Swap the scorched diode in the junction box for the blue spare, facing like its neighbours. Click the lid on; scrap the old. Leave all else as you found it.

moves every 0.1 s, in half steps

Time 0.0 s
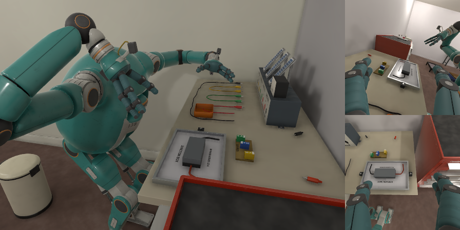C526 R482558386565575487481499402126t500425646i512574647m488574647e405556346 L545569485491507401403478507126t500575645i512426647m488426647e509576605

hold
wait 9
B500498500
B499494499
B497489498
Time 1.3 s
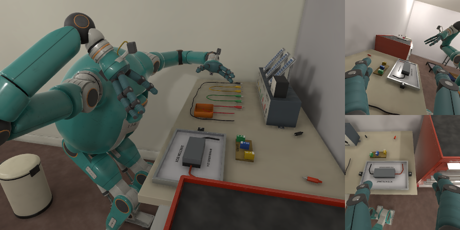C526 R481558384565575487481499402126t500425646i512574647m488574647e404556345 L544569484491507401403478508126t500575645i512426647m488426647e508576604

B496483497
B495478497
B494473496
B493469495
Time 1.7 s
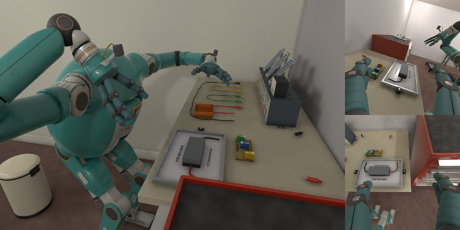C526 R474558375565575486480499402126t500425646i512574647m488574647e397555338 L538569474490507401403478509126t500575645i512426647m488426647e504576596

B492466495
B492465495
B491464494
B491464494
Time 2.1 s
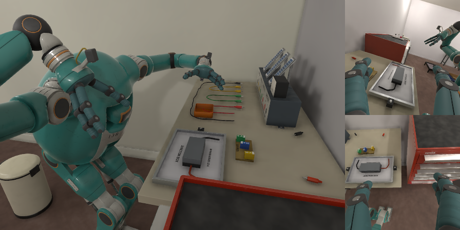C526 R463558362565575485478499402126t500425646i512574647m488574647e386555326 L529569459488507401403478510126t500575645i512426647m488426647e497576582

B492465494
B493467495
B493469495
B494473496
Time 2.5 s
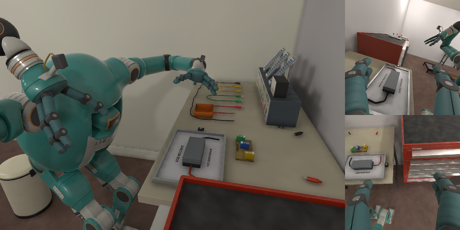C526 R452558349564575484477499403126t500425646i512574647m488574647e374556314 L520569446487507401403478512126t500575645i512426647m488426647e490576569

B495478496
B496483497
B497488498
B498493499
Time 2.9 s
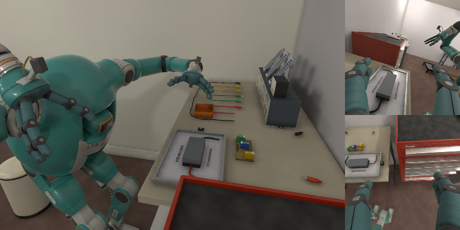C526 R447558344564575484476499403126t500425646i512574647m488574647e368556308 L515569439486507401403478512126t500575645i512426647m488426647e486576561

hold
hold
hold
hold
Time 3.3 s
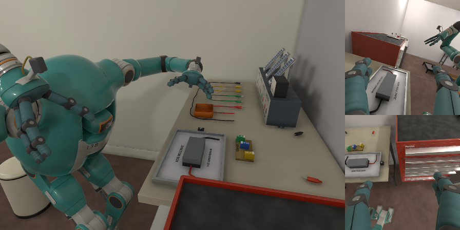C526 R447558344564575483476499403126t500425646i512574647m488574647e368556308 L515569440486507401403478512126t500575645i512426647m488426647e485576561

hold
E502500
E517500
E541500
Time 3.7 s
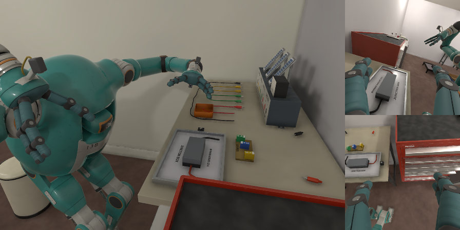C526 R447558344564575483476499403126t500425646i512574647m488574647e368556308 L515569440486507401403478512126t500575645i512426647m488426647e485576561

E560500
E560500
E541500
hold
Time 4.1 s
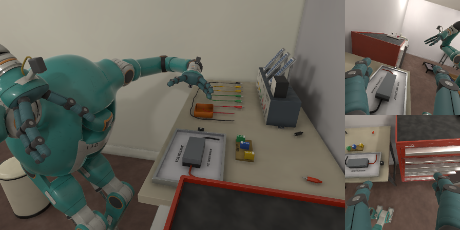C526 R447558344564575483476499403126t500425646i512574647m488574647e368556308 L515569439486507401403478512126t500575645i512426647m488426647e485576561

hold
hold
hold
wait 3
Re508504498
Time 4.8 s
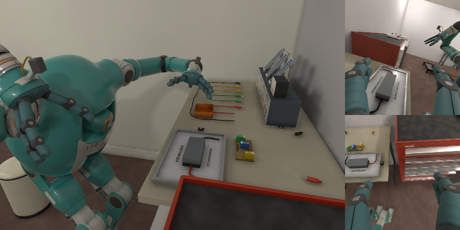C526 R447558344564575483476499403126t500425646i512574647m488574647e368556308 L515569439486507401403478512126t500575645i512426647m488426647e485576561

Re518508495
Re522512493
R500500498e524514493
Re524514493
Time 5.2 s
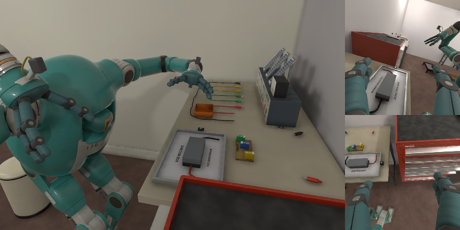C526 R447558344564575484476499403126t500425646i512574647m488574647e372558306 L515569439486507401403478512126t500575645i512426647m488426647e485576561

Re524510495
R498500500e526514492
Re532516492
Rt500501500i500499500m500499500e532516492 Lt500498500i500502500m500502500
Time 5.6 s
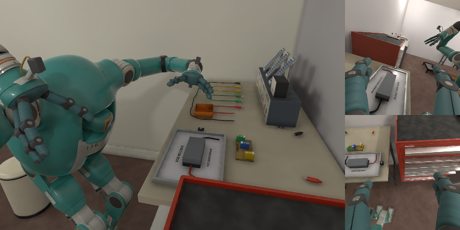C526 R447558344564575484476499403126t500425646i512574647m488574647e378561305 L515569439486507401403478512126t500575645i512426647m488426647e485576561

R506504504500496500500t500510500i500490500m500490500 L506502498504500498500t500490500i500510500m500510500
R515508511500488500500t500512500i500488500m500488500e498504500 L514506497512500493500t500488500i500512500m500512500
R525514521500478500500t500511500i500489500m500489500e488500503 L526508494521498489500t500489500i500511500m500511500
R534518530500468500500t500508499i500490499m500490499e488500503 L533510490527498484500t500492500i500511500m500511500
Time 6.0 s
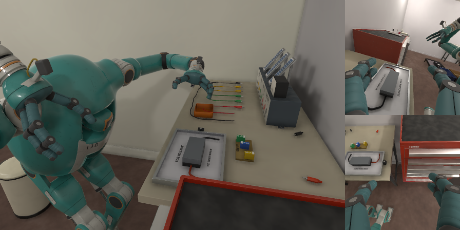C526 R450560346565575489485499401108t500437646i512562647m488562647e379562304 L518571439487516402402481510108t500563646i512438647m488438647e487569560

R538518532498464500500t500506500i500489500m500489500e500506498 L535512488529498482500t500494500i500511500m500511500
R536518530500466500500t500506500i500489500m500489500 L533514488529498482500t500495500i500511500m500511500e518418473
R532516528500470500500t500506500i500489500m500489500 L531510490527498484500t500494500i500511500m500511500e515430475
R525512523500476500500t500507500i500496500m500496500 L526508494521498489500t500493500i500511496m500511496e513460481
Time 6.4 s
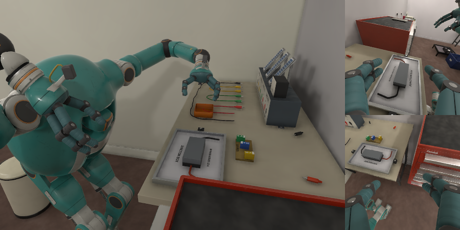C526 R458564353566575505509498400088t500444646i512549647m488549647e379563304 L525574437491537408401492506089t500556646i512451647m488451647e492552555

R521510519500482500500t500508500i500496500m500496500 L520506497515498491500t500492500i500511492m500511492
R519510517500484500500t500508500i500497500m500497500 L518506495515498491500t500492500i500513486m500513486
R519508515500484500500t500501500i500495500m500495500 L518506493515498491500t500491497i500512487m500512487
R525512521500478500500t500500499i500498500m500498500 L524508493519498489500t500491493i500510491m500510491
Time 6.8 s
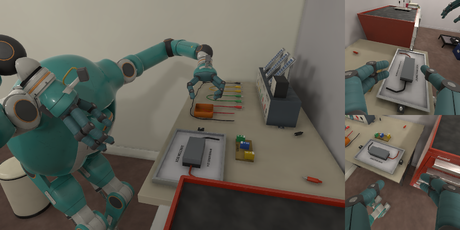C526 R462566357564576513522498403076t500452646i512545647m488545647e380561304 L530575436495548412400498504062t500547646i512467634m488467634e495553552

R534518530500468500500t500502500 L531512490527498484500t500491490i500503496m500503496
R542520536500462500500t500508500i500494500m500494500e526488498 L537514488533498480500t500489487i500503499m500503499
R546522537500462500500t500518499i500486499m500486499e542496495 L541514486533498480500t500489490
R550526539500462500500t500503500i500498500m500498500e570518492 L541514486533498480500t500492495i500501500m500501500
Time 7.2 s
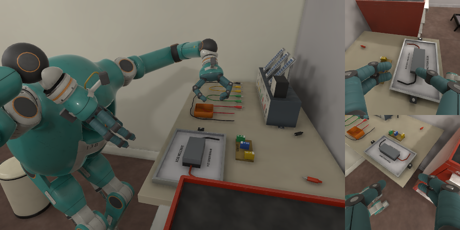C526 R470570365558576529547498412063t500459646i512539647m488539647e385558304 L537578434503566425401510504043t500533632i512472630m488472630e505559543

R553530541500462502500t500496500i500505500m500505500 L541514488535496480500t500499504i500505499m500505499
R555534545498462502500i500509500m500509500 L541514487535496480500t500506503i500501500m500501500
R557536549498462502500 L539516486533498480500t500501498
R561538552496462502500 L539516486533498480500t500498496i500498501m500498501
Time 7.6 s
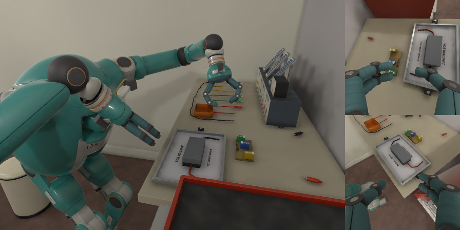C526 R482577375547577543570498429071t500455646i512543647m488543647e407568305 L546582431515581444403523506042t500533633i512474630m488474630e514560531

R567542556496464504500 L539516488533496480500t500496496
R570548560496466504500 L539514488533496480500i500499500m500499500
R572552562494468504500 L539516486533498480500t500495498i500502499m500502499
R572552564492470504500 L539516486535498480500t500498500i500500499m500500499
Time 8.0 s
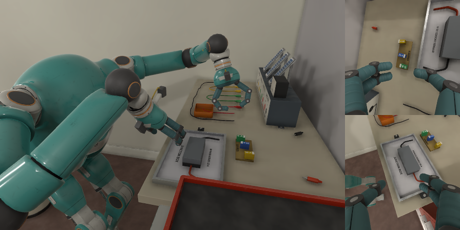C526 R496587388531581550586498450072t500455646i512544646m488544646e430576313 L555586429529589465407534511039t500529629i512473630m488473630e520559517

R572552564492472504500 L539516486535498480500i500499500m500499500
R572554564494474502500 L537516486533498480500
R570554562494476502500 L537518488531498480500
R559544553494480502500 L531516490527498482500
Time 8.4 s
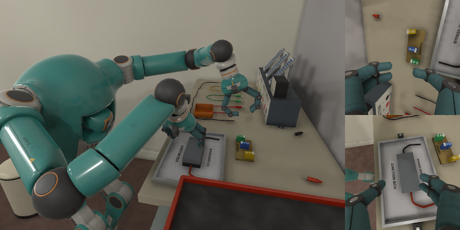C526 R511599402517584551595499469072t500455646i512544646m488544646e449580328 L564589427542590488412543520038t500528629i512473630m488473630e524558503

R544532539496484502500 L523510491521498487500
R525518523498492502500 L514506493511498491500
R510506507498498500500
hold
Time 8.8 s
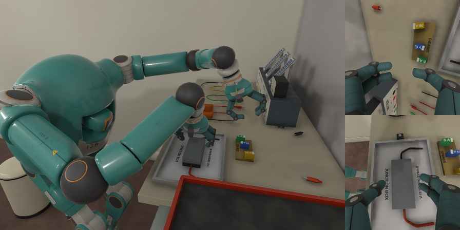C526 R517604408512586550597500476072t500455646i512544646m488544646e455581335 L568591426548588498415547523038t500528629i512473630m488473630e524557498

hold
hold
R500512502502500500500
R500526504502498500500
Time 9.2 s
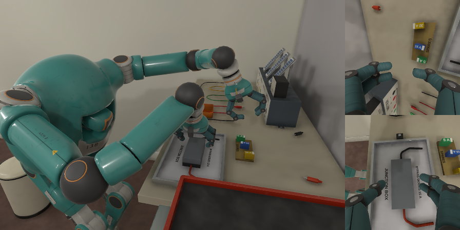C526 R517605408512586550597500476072t500455646i512544646m488544646e455581335 L567591426548588498415547523038t500528629i512473630m488473630e524558498

R498536506
R500538504500498500500
R500536502
R500526502
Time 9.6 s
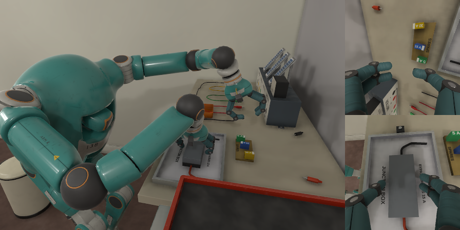C526 R517612409511586550597500478072t500455646i512544646m488544646e454585335 L567591426548588498415547523038t500528629i512473630m488473630e524558498

R500514502
R500506500
hold
hold
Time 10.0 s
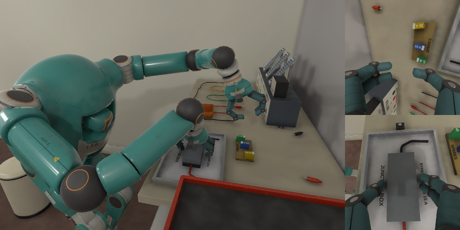C526 R517614409511586551597500478072t500455646i512544646m488544646e454586335 L567591426548588498415547523038t500528629i512473630m488473630e524558498

hold
R498500500t500505500i500495500m500495500
R498502500
Rt500505500i500495500m500495500
Rt500505500i500495500m500495500
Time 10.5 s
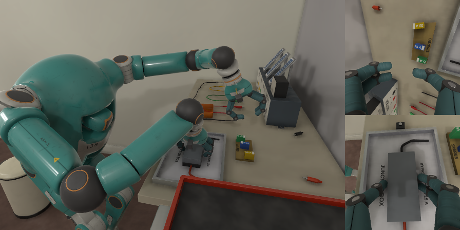C526 R517615409511586551597500478063t500459646i512540646m488540646e453587335 L567591426548588498415547523038t500528629i512473630m488473630e524558498

Rt500505500i500495500m500495500
Rt500505500i500495500m500495500
Rt500505500i500495500m500495500
Rt500506499
Rt500518496i500487498m500487498
Rt500529491i500479495m500479495
Rt500531490i500476494m500476494
Rt500532489i500475493m500475493
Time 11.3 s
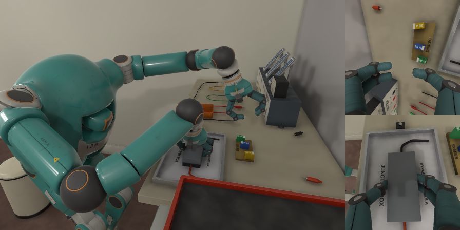C526 R517615409511586550597500478053t500465645i512535646m488535646e453587335 L567591426548588498415547523038t500528629i512473630m488473630e524558498

R500494500i500475494m500475494
R500490500 L498500500
R500488500 L482506495500500506500
R500486500 L461512488501500512500
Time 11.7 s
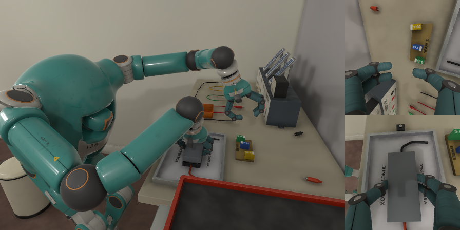C526 R517613409511586550597500478052t500465645i512535646m488535646e454586335 L565592425545589498414545523038t500528629i512473630m488473630e524558498

R500472500 L437520478501500518500
R496460494 L416526473501500524500
R474464469 L406530470502500528500e501494476
R452478441 L404530468502500528500
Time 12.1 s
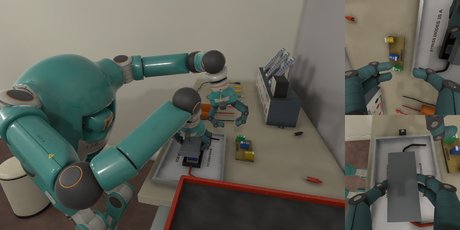C526 R513606405512586550597500477052t500465645i512535646m488535646e453582333 L547598419529596499407529523038t500528629i512473630m488473630e525559493

R437496424 L406528466502500528500e500496472
R433508420 L406532468502500528500e500498472
R433512420 L408530469502500528500e500506468
R437510424 L412528471502500528500e500518470
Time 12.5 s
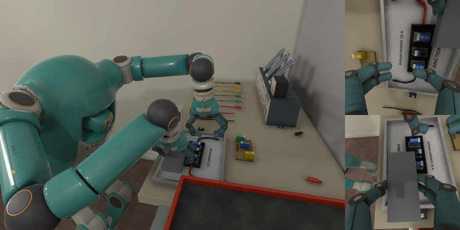C526 R499607388512585551597500477052t500465645i512535646m488535646e437584319 L526604412509600500403509524038t500528629i512473630m488473630e525559487

R450508439 L430522476499500522500
R465506458 L453516485499500514500
R483502481 L476508493500500508500
R496502494
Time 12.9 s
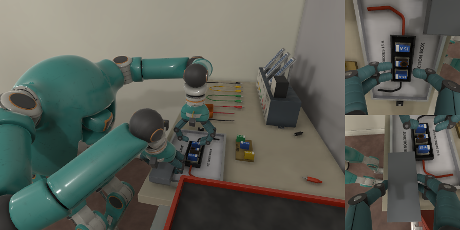C526 R493608380512585551597500477052t500465645i512535646m488535646e427585313 L517607409500600500403500524038t500528629i512473630m488473630e525562482

hold
hold
hold
L500512500
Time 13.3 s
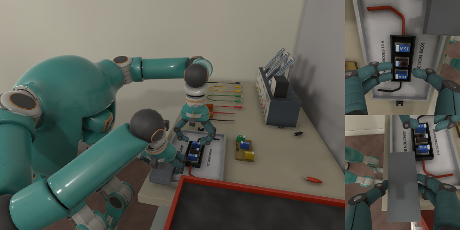C526 R493608380511585551597501477052t500465645i512535646m488535646e427585313 L517607409500600500403500524038t500528629i512473630m488473630e525562482

L500524500
L500534500
L500534500498500500500
R500500500500500498500 L500530500
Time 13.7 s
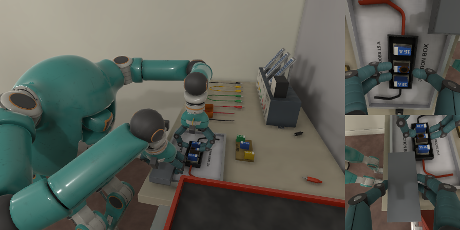C526 R493608380511585551597500477052t500465645i512535646m488535646e427585313 L517614409500600500403500524038t500528629i512473630m488473630e525565483

L500522500
L500512500
hold
hold
L500500500
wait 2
L500502500t500492500i500508500m500508500
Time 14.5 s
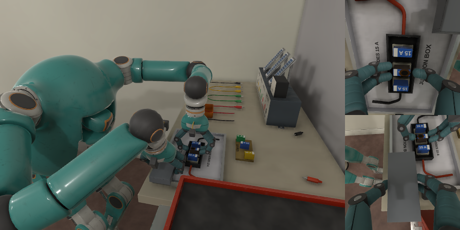C526 R493608380512585551597500477052t500465645i512535646m488535646e426585313 L517617409500600499403500524038t500528629i512473630m488473630e525567483

L500504500t500488500i500512500m500512500
Lt500495500i500506500m500506500
L498502500t500499498i500502498m500502498
Lt500492494i500506495m500506495
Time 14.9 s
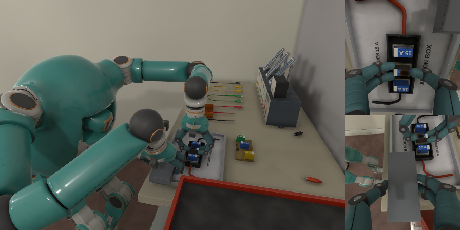C526 R493608380512585551597500477052t500465645i512535646m488535646e426585313 L517617409500600499403500524027t500522630i512478631m488478631e525567483

Lt500486491i500512493m500512493
hold
Lt500485492i500515494m500515494
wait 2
L498496500
L498492500
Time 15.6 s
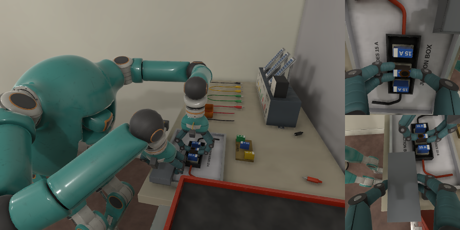C526 R493609380512585551597500477052t500465645i512535646m488535646e426585313 L517617409500600499403500524025t500521629i512478630m488478630e525567483

L498488500
L498486500
L500492500
L502494500
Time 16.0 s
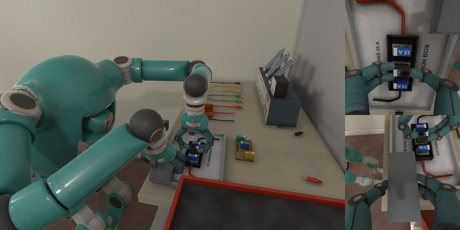C526 R493608380512585551597500477052t500465645i512535646m488535646e426585313 L517615409500600499403500524025t500521629i512478630m488478630e525566483

L502494500
L500494500
L500494500
L500494500
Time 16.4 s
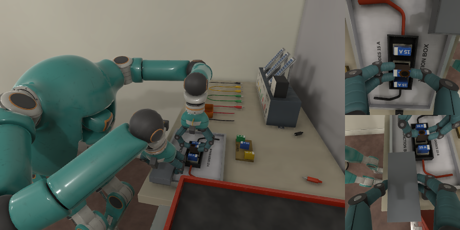C526 R493608380512585551597500477052t500465645i512535646m488535646e426585313 L517614409500600499403500524025t500521629i512478630m488478630e525565483

L500486500
L500478500
L500484500
hold
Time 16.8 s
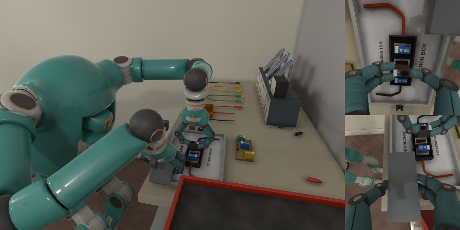C526 R493608380512585551597500477052t500465645i512535646m488535646e426585313 L517611409500600499403500524025t500521629i512478630m488478630e525564483

hold
L500478502t500487493i500514493m500513493
L502458508500498500500t500490495i500511495m500511495
L510454539494488496500t500492497i500509496m500509496
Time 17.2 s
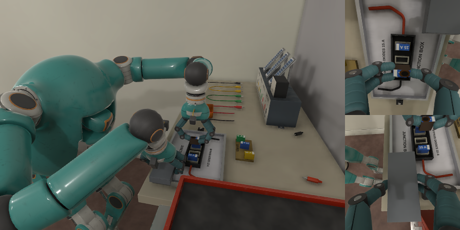C526 R493608380512585551597500477052t500465645i512535646m488535646e426585313 L517605411500600499403501522025t500521629i512478630m488478630e525562483

L519466577490476493500t500493497i500508496m500508496
L524482601485470491500t500494498m500507497
L524494607483468489500t500495498i500507497
L525500609483468489500i500506497m500506497e464482638
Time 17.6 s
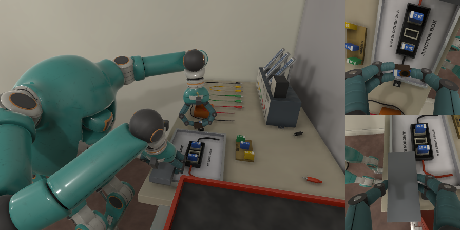C526 R493608380512585551597500477052t500465645i512535646m488535646e426585313 L523602432509599488400510500026t500521629i512478630m488478630e523559508

L525500609485468491500t500496498e450476639
L525500609485468491500e434472636
L525502609483468491500i500505498m500505498e417466627
L524502607483468491500e401454620
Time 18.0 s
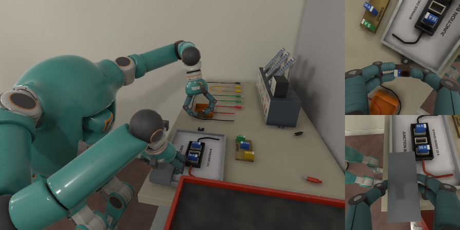C526 R493608380512585551597500477052t500465645i512535646m488535646e426585313 L528602455520596480404515475026t500522629i512479630m488479630e509553537

L527500609485468491500t500496499e386436605
L527500609485468491500e375428586
L524500607483466489500e370428566
L524500607485466489500m500504498e375430546
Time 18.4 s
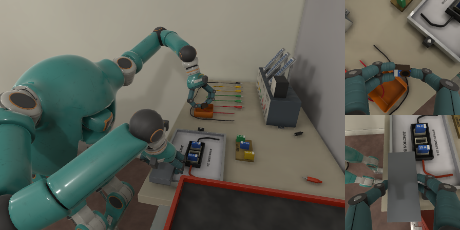C526 R493608380512585551597500478052t500465645i512535646m488535646e426585313 L534602478533591475415517450026t500522629i512479630m488479630e483539556

L526500607483468489500e384444531
L524514597485472491500e407460518
R500500500 L519530581488476493500e438476508
L511548551494484494500
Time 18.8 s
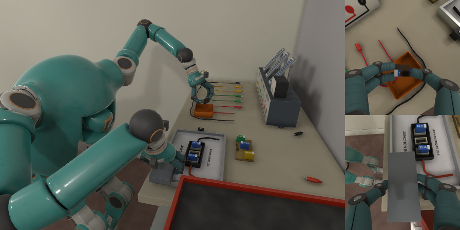C526 R493608380512585551597500477052t500465645i512535646m488535646e426585313 L539606497544586474427516433026t500522629i512479630m488479630e463529560

L505556522498492496500
L500556504
L500546500
L500526500
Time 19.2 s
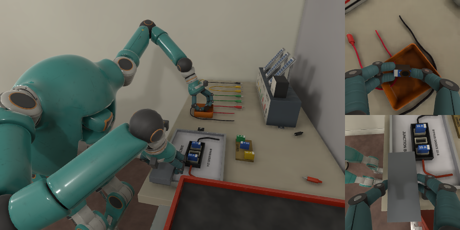C526 R493608380512585551597500477052t500465645i512535646m488535646e426585313 L539617498545586474429517432026t500522629i512479630m488479630e467530559

hold
hold
hold
L500500500498500500500t500498499i500502499m500502499
Lt500499500i500501500m500501500
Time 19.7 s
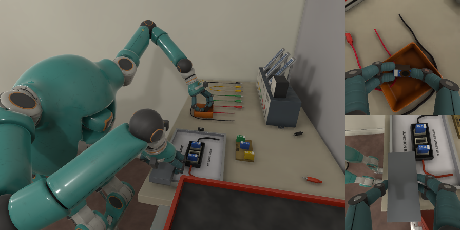C526 R493608380512585551597500477052t500465645i512535646m488535646e426585313 L539617498545586474429516432026t500522629i512479630m488479630e467530559

L500500500t500502500i500498500m500498500
Lt500503500i500497500m500497500
Lt500504500i500496500m500496500
Li500496500m500496500
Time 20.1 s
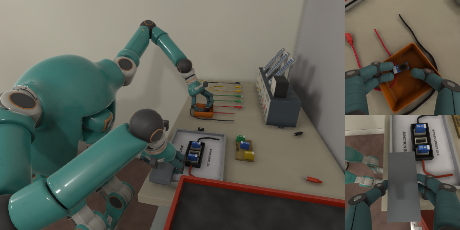C526 R493608380512585551597500477052t500465645i512535646m488535646e426585313 L539617498545585474429516432033t500526629i512475630m488475630e467530559

hold
Lt500501500i500499500
hold
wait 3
L500480500t500501500
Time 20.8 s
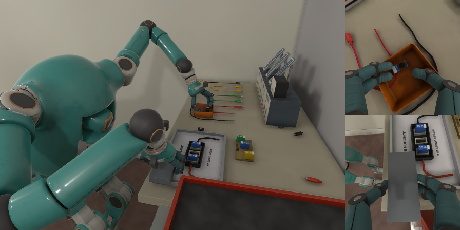C526 R493608380512585551597500477052t500465645i512535646m488535646e426585313 L539617498545586474429516432037t500527629i512473630m488473630e467530559

Rt500531490i500475493 L502458498502502500500
L507438484504508502500
L512432463506514504500e514514503
L520454441510522505500i500499500
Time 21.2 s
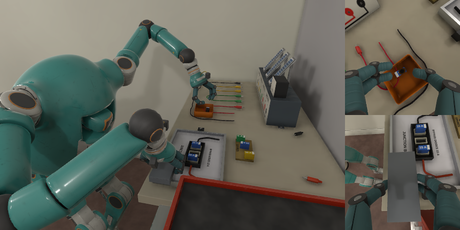C526 R493608380512585551597500477052t500465645i512535646m488535646e426584313 L541604493542587474424518438037t500528629i512473630m488473630e466530560

L526482424514530507500
L529498416515532509500
L529500414515532509500
L529500414514532507500
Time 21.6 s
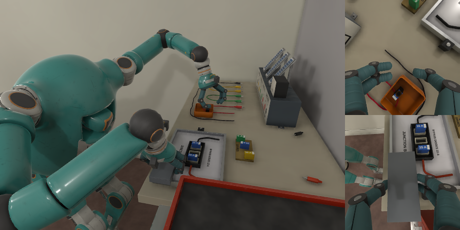C526 R493608380512585551597500477052t500465645i512535646m488535646e426584313 L546603475529592475410518460038t500528629i512473630m488473630e487541554

L529500414514532507500
L527500414514532507500
L527500414516532507500
L527500414516532507500
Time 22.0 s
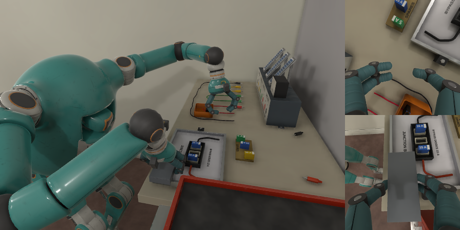C526 R493608380512585551597500477052t500465645i512535646m488535646e426584313 L551603459520596479403516481038t500528629i512473630m488473630e508554538

L527500414514534507500e566526398
L527500414514534507500
L527500414514532507500
L527504414514532507500
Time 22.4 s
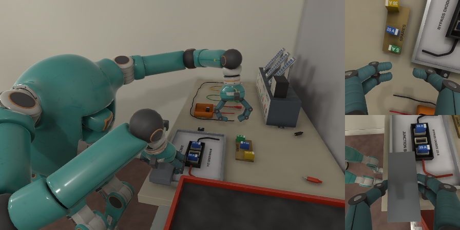C526 R493608380512585551597500478052t500465645i512535646m488535646e426584313 L558603439508599488401509510038t500528629i512473630m488473630e521559515

L527506414514532505500
L525514418514532505500
L524522426514530507500
L519524445510524505500
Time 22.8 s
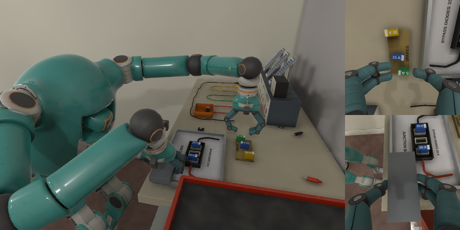C526 R493608380512585551597500477052t500465645i512535646m488535646e426584313 L563607422500600497406501533038t500528629i512473630m488473630e525561490

L512520463506516502500
L507510484504508500500
hold
hold
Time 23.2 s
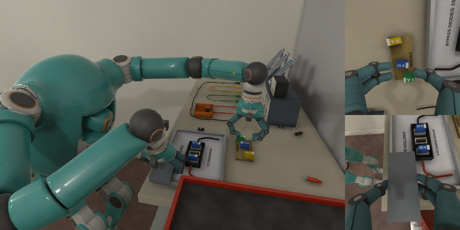C526 R493608380512585551597500478052t500465645i512535646m488535646e426584313 L564609419500600500408500539038t500528629i512473630m488473630e524561481

hold
hold
hold
L500510502500494500500
L498522504500490500500
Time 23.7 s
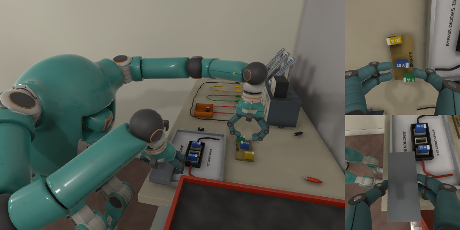C526 R493608380512585551597500478052t500465645i512535646m488535646e426584313 L564610419500600500407500537038t500528629i512473630m488473630e524562482

L498530504500492500500
L498534502500496500500
L498532502500498500500
L500524500
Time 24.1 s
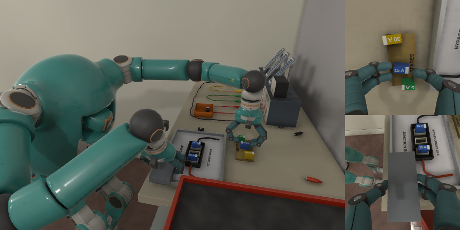C526 R493608380512585551597500477052t500465645i512535646m488535646e426584313 L563616420500600500406500533038t500528629i512473630m488473630e525565483

L500512500
hold
hold
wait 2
L500502502t500495500i500505500m500505500
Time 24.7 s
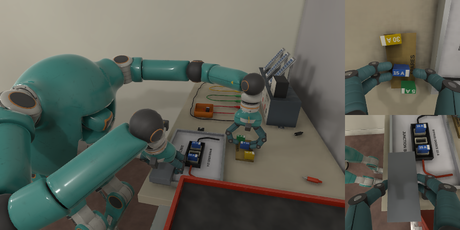C526 R493608380512585551597500477052t500465645i512535646m488535646e426584313 L564618420500600500406500533038t500528629i512473630m488473630e525566483

L500504502
Li500505500
Lt500498500i500505500m500504500
Lt500498500
Lt500497497i500504498m500504498
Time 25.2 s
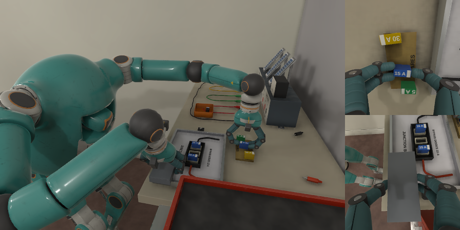C526 R493608380512585551597500478052t500465645i512535646m488535646e426584313 L564618420500600500406500533028t500523630i512478631m488479630e525566483

Lt500490494i500509496m500509496
Lt500486492i500512494m500512494
Lt500488494i500511495m500510496
L500496500t500487494i500512495m500510496
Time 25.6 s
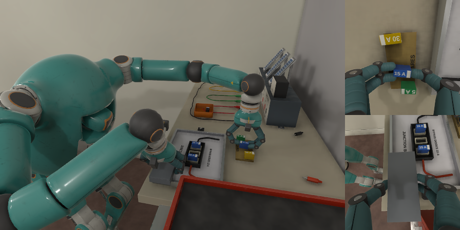C526 R493608380512585551597500478052t500465645i512535646m488535646e426584313 L564618420500600500406500533024t500522628i512479630m488481629e525566483

L500478500t500489495m500508497
L498456498500498500500t500490496i500510496m500507498
L476440493500490500500t500492497i500508497m500505499
L449438487500482500500t500496498i500506498m500502500
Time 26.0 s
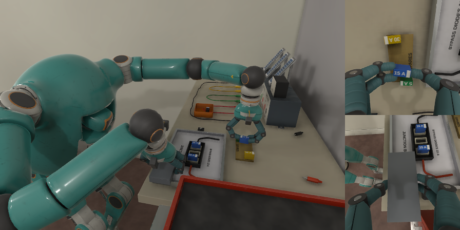C526 R493608380512585551597500478052t500465645i512535646m488535646e426584313 L563612420500600500405500531023t500521629i512479630m488483629e525562483

L421462483500472500500t500497499i500505498m500499501
L402488478500464500500t500498499
L392502476500462502500
L392502474500462502500
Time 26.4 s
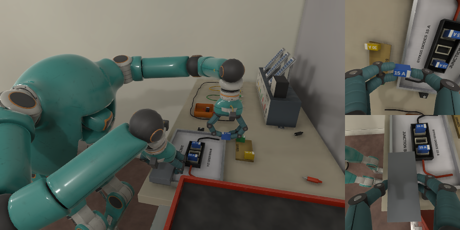C526 R493608380512585551597500478052t500465645i512535646m488535646e426584313 L542606415501600500400501507025t500522629i512479630m488482630e525561486

L392504474500462502500m500499500
L396504476500462500500t500498499i500504498
L419502483500470500500
L445500487500472502500e499494486
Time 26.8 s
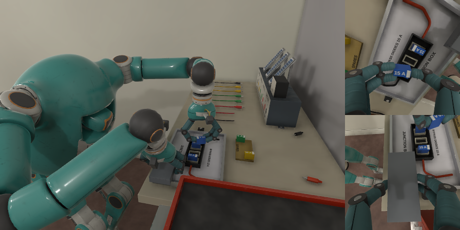C526 R493608380512585551597500478052t500465645i512535646m488535646e426584313 L521606410501600500402501481025t500522629i512479630m488482630e525562483

L472500494500448502500t500497499i500505498
L490500497500420502500
L500500498500406500500
L502502500500404500500
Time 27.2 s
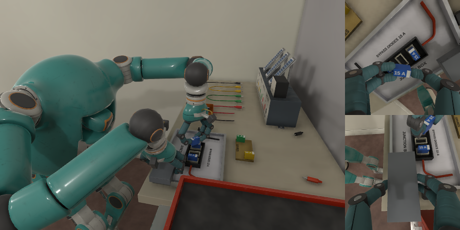C526 R493608380512585551597500477052t500465645i512535646m488535646e426585313 L517606409500600500424500436025t500522629i512479630m488482630e525561482

L500500500500404500500
L500500500500402500500m500501500
L500500500500402500500
L500500500500402500500i500506498
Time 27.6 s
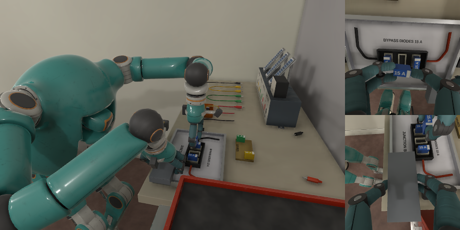C526 R493608380512585551597500477052t500465645i512535646m488535646e426585313 L517606409500600500476500403025t500522629i512479630m488482630e525561482

L500500500500404500500
L500500500500404500500e500492502
L500500500500402500500i500505498m500499501
L500498500500402500500
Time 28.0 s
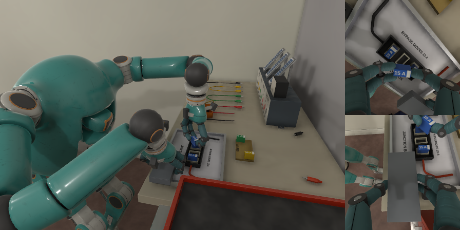C526 R493609380512585551597500477052t500465645i512535646m488535646e426585313 L517607409500600500553500415025t500522629i512479630m488482630e525560482

L502498500500404500500
L502502500500408500500
L500512500500428500500
L500520502500452500500i500504498
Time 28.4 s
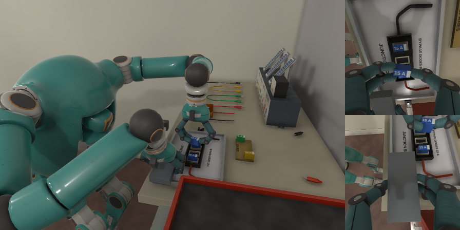C526 R493608380512585551597500477052t500465645i512535646m488535646e426585313 L517607409500600499593500464025t500522629i512479630m488482630e525560483

L500520502500474500500t500498499
L500512500500488500500
L498506500
Lm500499500
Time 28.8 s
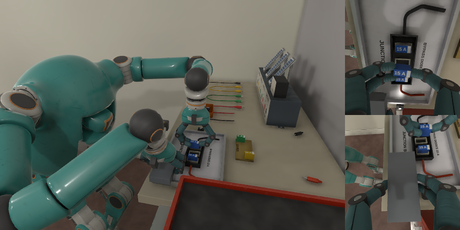C526 R493608380512585551597500477052t500465645i512535646m488535646e426585313 L517610409500600499597500477025t500523629i512479630m488482630e525561483

Lt500498500
hold
hold
L502510500500494500500t500498499
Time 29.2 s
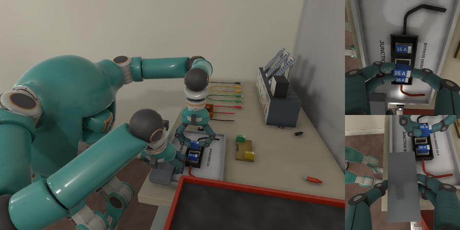C526 R493608380512585551597500477052t500465645i512535646m488535646e426585313 L517610409500600499597500476025t500523630i512479630m488482630e525561483

L502520500498488500500
L500524500496488500500
L500522500496492500500
L500518500
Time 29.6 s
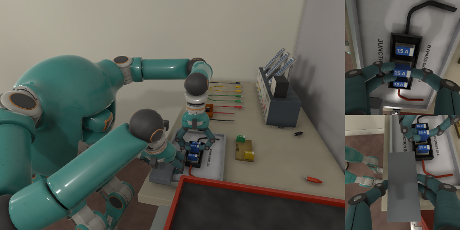C526 R493608380512585551597500477052t500465645i512535646m488535646e426585313 L517615409500600497599500484025t500523629i512479630m488482630e525564484

L500514500
L500508500
Lt500497499
Lt500496499i500505498m500500501
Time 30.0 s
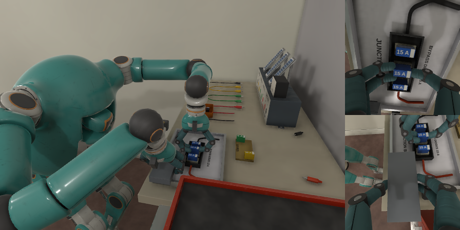C526 R493608380512585551597500477052t500465645i512535646m488535646e426585313 L518616409500600497599500484025t500523629i512479630m488482630e525565485

L500504500t500495498i500506498m500501500
Lt500496499i500505499
L500500500t500499500i500502500
L500496500t500501500i500499500m500499500
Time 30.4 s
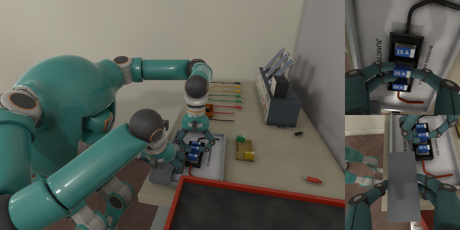C526 R493608380512585551597500477052t500465645i512535646m488535646e426585313 L518616409500600497599500484025t500522629i512479630m488482630e525565485

Lt500503500i500498500m500497500
Lt500504500i500497499m500496500
hold
Lt500501500m500497500
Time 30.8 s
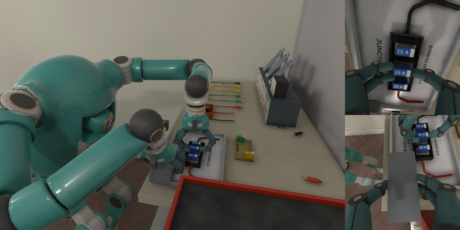C526 R493608380512585551597500477052t500465645i512535646m488535646e426585313 L518616409500600497599500484032t500526629i512476630m488479630e525565485

Rt500530491m500474493 Lm500498500
Li500500501m500497500
hold
Lm500498501
L500498500
L500484500t500500501
L498472500
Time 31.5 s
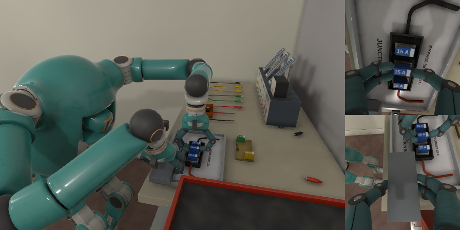C526 R493608380512585551597500477052t500465645i512535646m488535646e426585313 L517615409500600497599500484033t500526629i512475631m488476631e525564484

L482476503
L468488508
L470502508
L482512503e500500504
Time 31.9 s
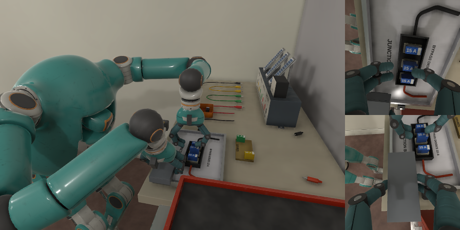C526 R493608380512585551597500477052t500465645i512535646m488535646e426585313 L513612410500600497599500484033t500526630i512475631m488475631e525563485

L492518500
L498520500
L500526500
L498528502
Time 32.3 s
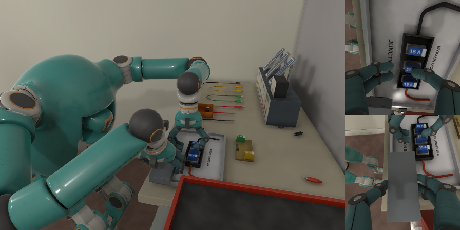C526 R493608380512585551597500477052t500465645i512535646m488535646e426585313 L512614410501600496599499484033t500525628i512475631m488475631e525563485

L498530502t500501502
L496534502
hold
L494530502t500503507
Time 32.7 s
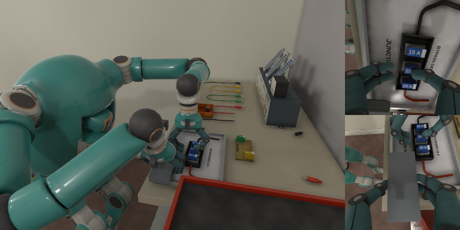C526 R493608380512585551597500478052t500465645i512535646m488535646e426585313 L513615410502600496599497484032t500525625i512475631m488475631e525564485

Lt500503508
L494526502t500503509
L494508502t500504509
L494490502t500504509
L496476502t500504507
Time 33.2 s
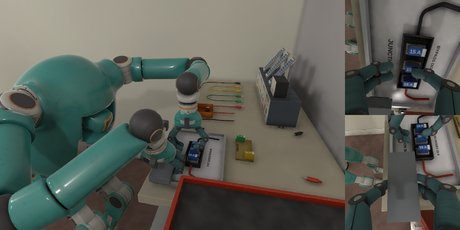C526 R493609380512585551597500477052t500465645i512535646m488535646e426585313 L512614410501600497599498484033t500526631i512475631m488475631e525563485

L500466500
L500474500t500499499
L500490500t500498496
Lt500497496
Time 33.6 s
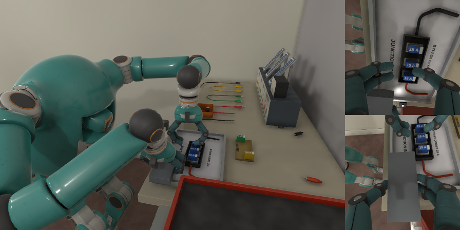C526 R493608380512585551597500478052t500465645i512535646m488535646e426585313 L512609410500600497599500484035t500527633i512475631m488475631e525561485

Lt500499497
L500500500
Lt500500499
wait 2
R513498517 L505494516496500498500
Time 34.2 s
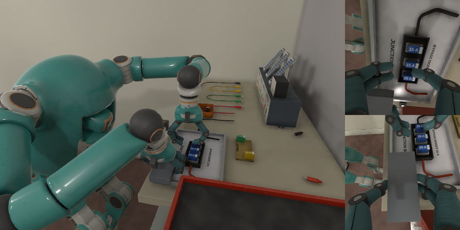C526 R493608380512585551597500477052t500465645i512535646m488535646e426585313 L512609410500600497599500484033t500526629i512475631m488475631e525561485

R530494536 L512486533490500495500
R550490561 L521476557481498491500
R563490578 L526468573475498487500
R569488586 L529464584471500486500
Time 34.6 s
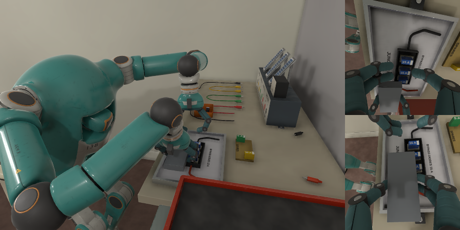C526 R505607394512585551598500478052t500465645i512535646m488535646e439584321 L517603423508598482598490485033t500526629i512475631m488475631e524559502

R567490584 L529464586471500486500e459474647
R561502575500502500500 L529464584471500486500e439468646
R548518559 L529464582471500486500e420464641
R528532532 L527464583473500488500e402454634
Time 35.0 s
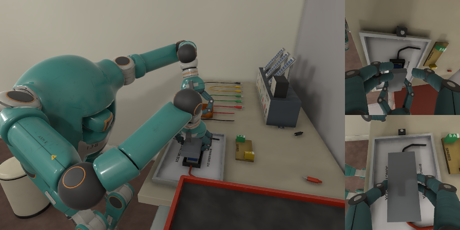C526 R516608408511586550597500477052t500465645i512535646m488535646e454584334 L522596438517592464597478489033t500526629i512475631m488475631e511553534

R511536511 L527466579475500487500
R500526500 L522474561479500489500
L514482539486500493500
L507492520
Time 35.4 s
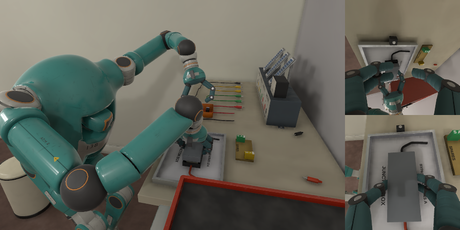C526 R517613409512586550597500477052t500465645i512535646m488535646e454586335 L527590452524583450595468493033t500526629i512475631m488475631e492543552

hold
L502500500
hold
hold
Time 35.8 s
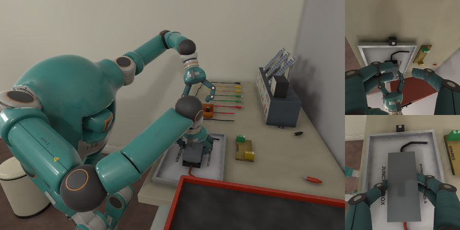C526 R517613409512586550597500477052t500465645i512535646m488535646e454586335 L527590452524583450595468493033t500526629i512475631m488475631e491542552

R500504500
R500508498
R500510498
R500510500
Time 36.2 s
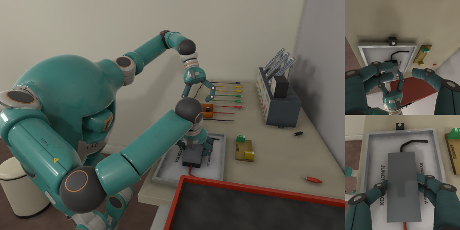C526 R517614409512585550597500477052t500465645i512535646m488535646e453587335 L527590452524583450595468493033t500526629i512475631m488475631e491542552

hold
R500504500
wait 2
R500508500
R500514500
R500520500
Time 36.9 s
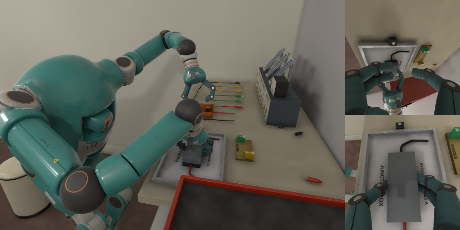C526 R517615409512585551597499477052t500465645i512535646m488535646e453587335 L527590452524583450595468493033t500526629i512475631m488475631e491542552

R500524498
R500530498
R500534498t500532489i500476494m500476494
R500536498
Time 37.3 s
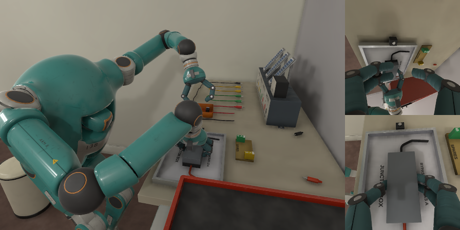C526 R517615409513585551597499477052t500465645i512535646m488534646e453588335 L527590452524583450595468493033t500526629i512475631m488475631e491542552

hold
hold
R500514498
R500498498
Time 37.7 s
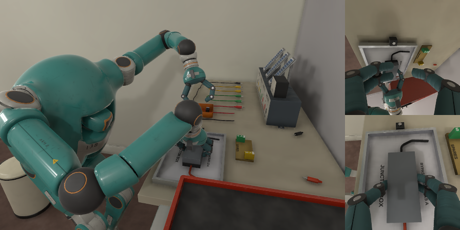C526 R517615409513585551597499477052t500465645i512535646m488535646e453588335 L527590452524583450595468493033t500526629i512475631m488475631e491542552

R500496500
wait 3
Rt500524494i500481497m500481497
Rt500508498i500494499m500494499
Rt500499500i500501500m500501500
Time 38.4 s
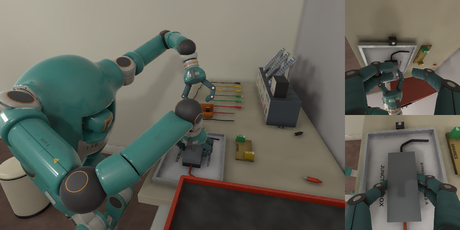C526 R517615409512586550597500477053t500465645i512535646m488535646e453587335 L527590452524583450595468493033t500526629i512475631m488475631e491542552

Rt500498500i500502500m500502500
Rt500497500i500503500m500503500
Rt500497500i500504500m500504500
Rt500492500i500507500m500507500
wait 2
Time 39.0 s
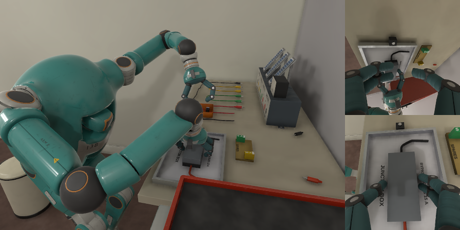C526 R517614409512586550597500477069t500456645i512543646m488543646e453587335 L527590452524583450595468493033t500526629i512475631m488475631e491542552

hold
R500498500
R500486500
R500468498
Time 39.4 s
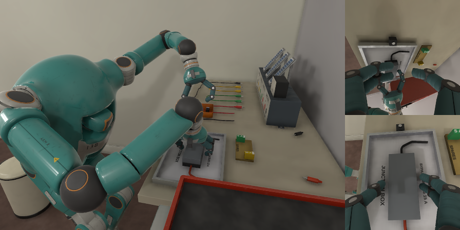C526 R517613409512586550597500477072t500454645i512544646m488544646e454586335 L527590452524583450595468493033t500526629i512475631m488475631e491542552

R500446492
R497430486
R493424476
R492430470
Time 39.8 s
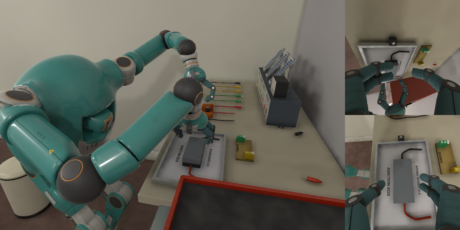C526 R516598405512586550597500477072t500454645i512544646m488544646e455579333 L527590452524583450595468493033t500526629i512475631m488475631e491542552

R494446474
R497466482
R498484492
hold
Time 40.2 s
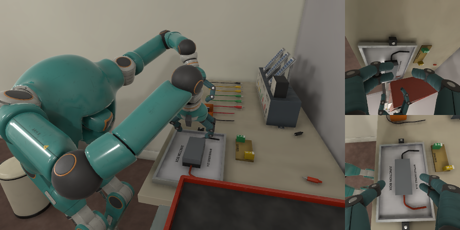C526 R515591402512586550597500477072t500454645i512544646m488544646e454574332 L527590452524583450595468493033t500526629i512475631m488475631e491542552

R500500500
hold
hold
hold
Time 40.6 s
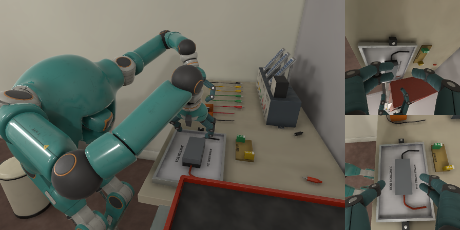C526 R515591402512586550597500477072t500454645i512544646m488544646e454574332 L527590452524583450595468493033t500526629i512475631m488475631e491542552

hold
hold
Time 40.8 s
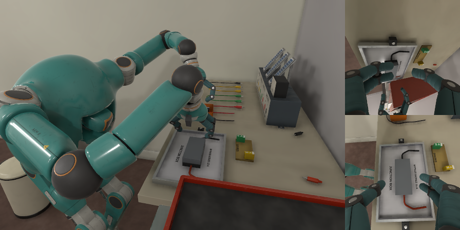C526 R515591402512586550597500477072t500454645i512544646m488544646e454574332 L527590452524583450595468493033t500526629i512475631m488475631e491542552

hold
hold
hold
hold
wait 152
done
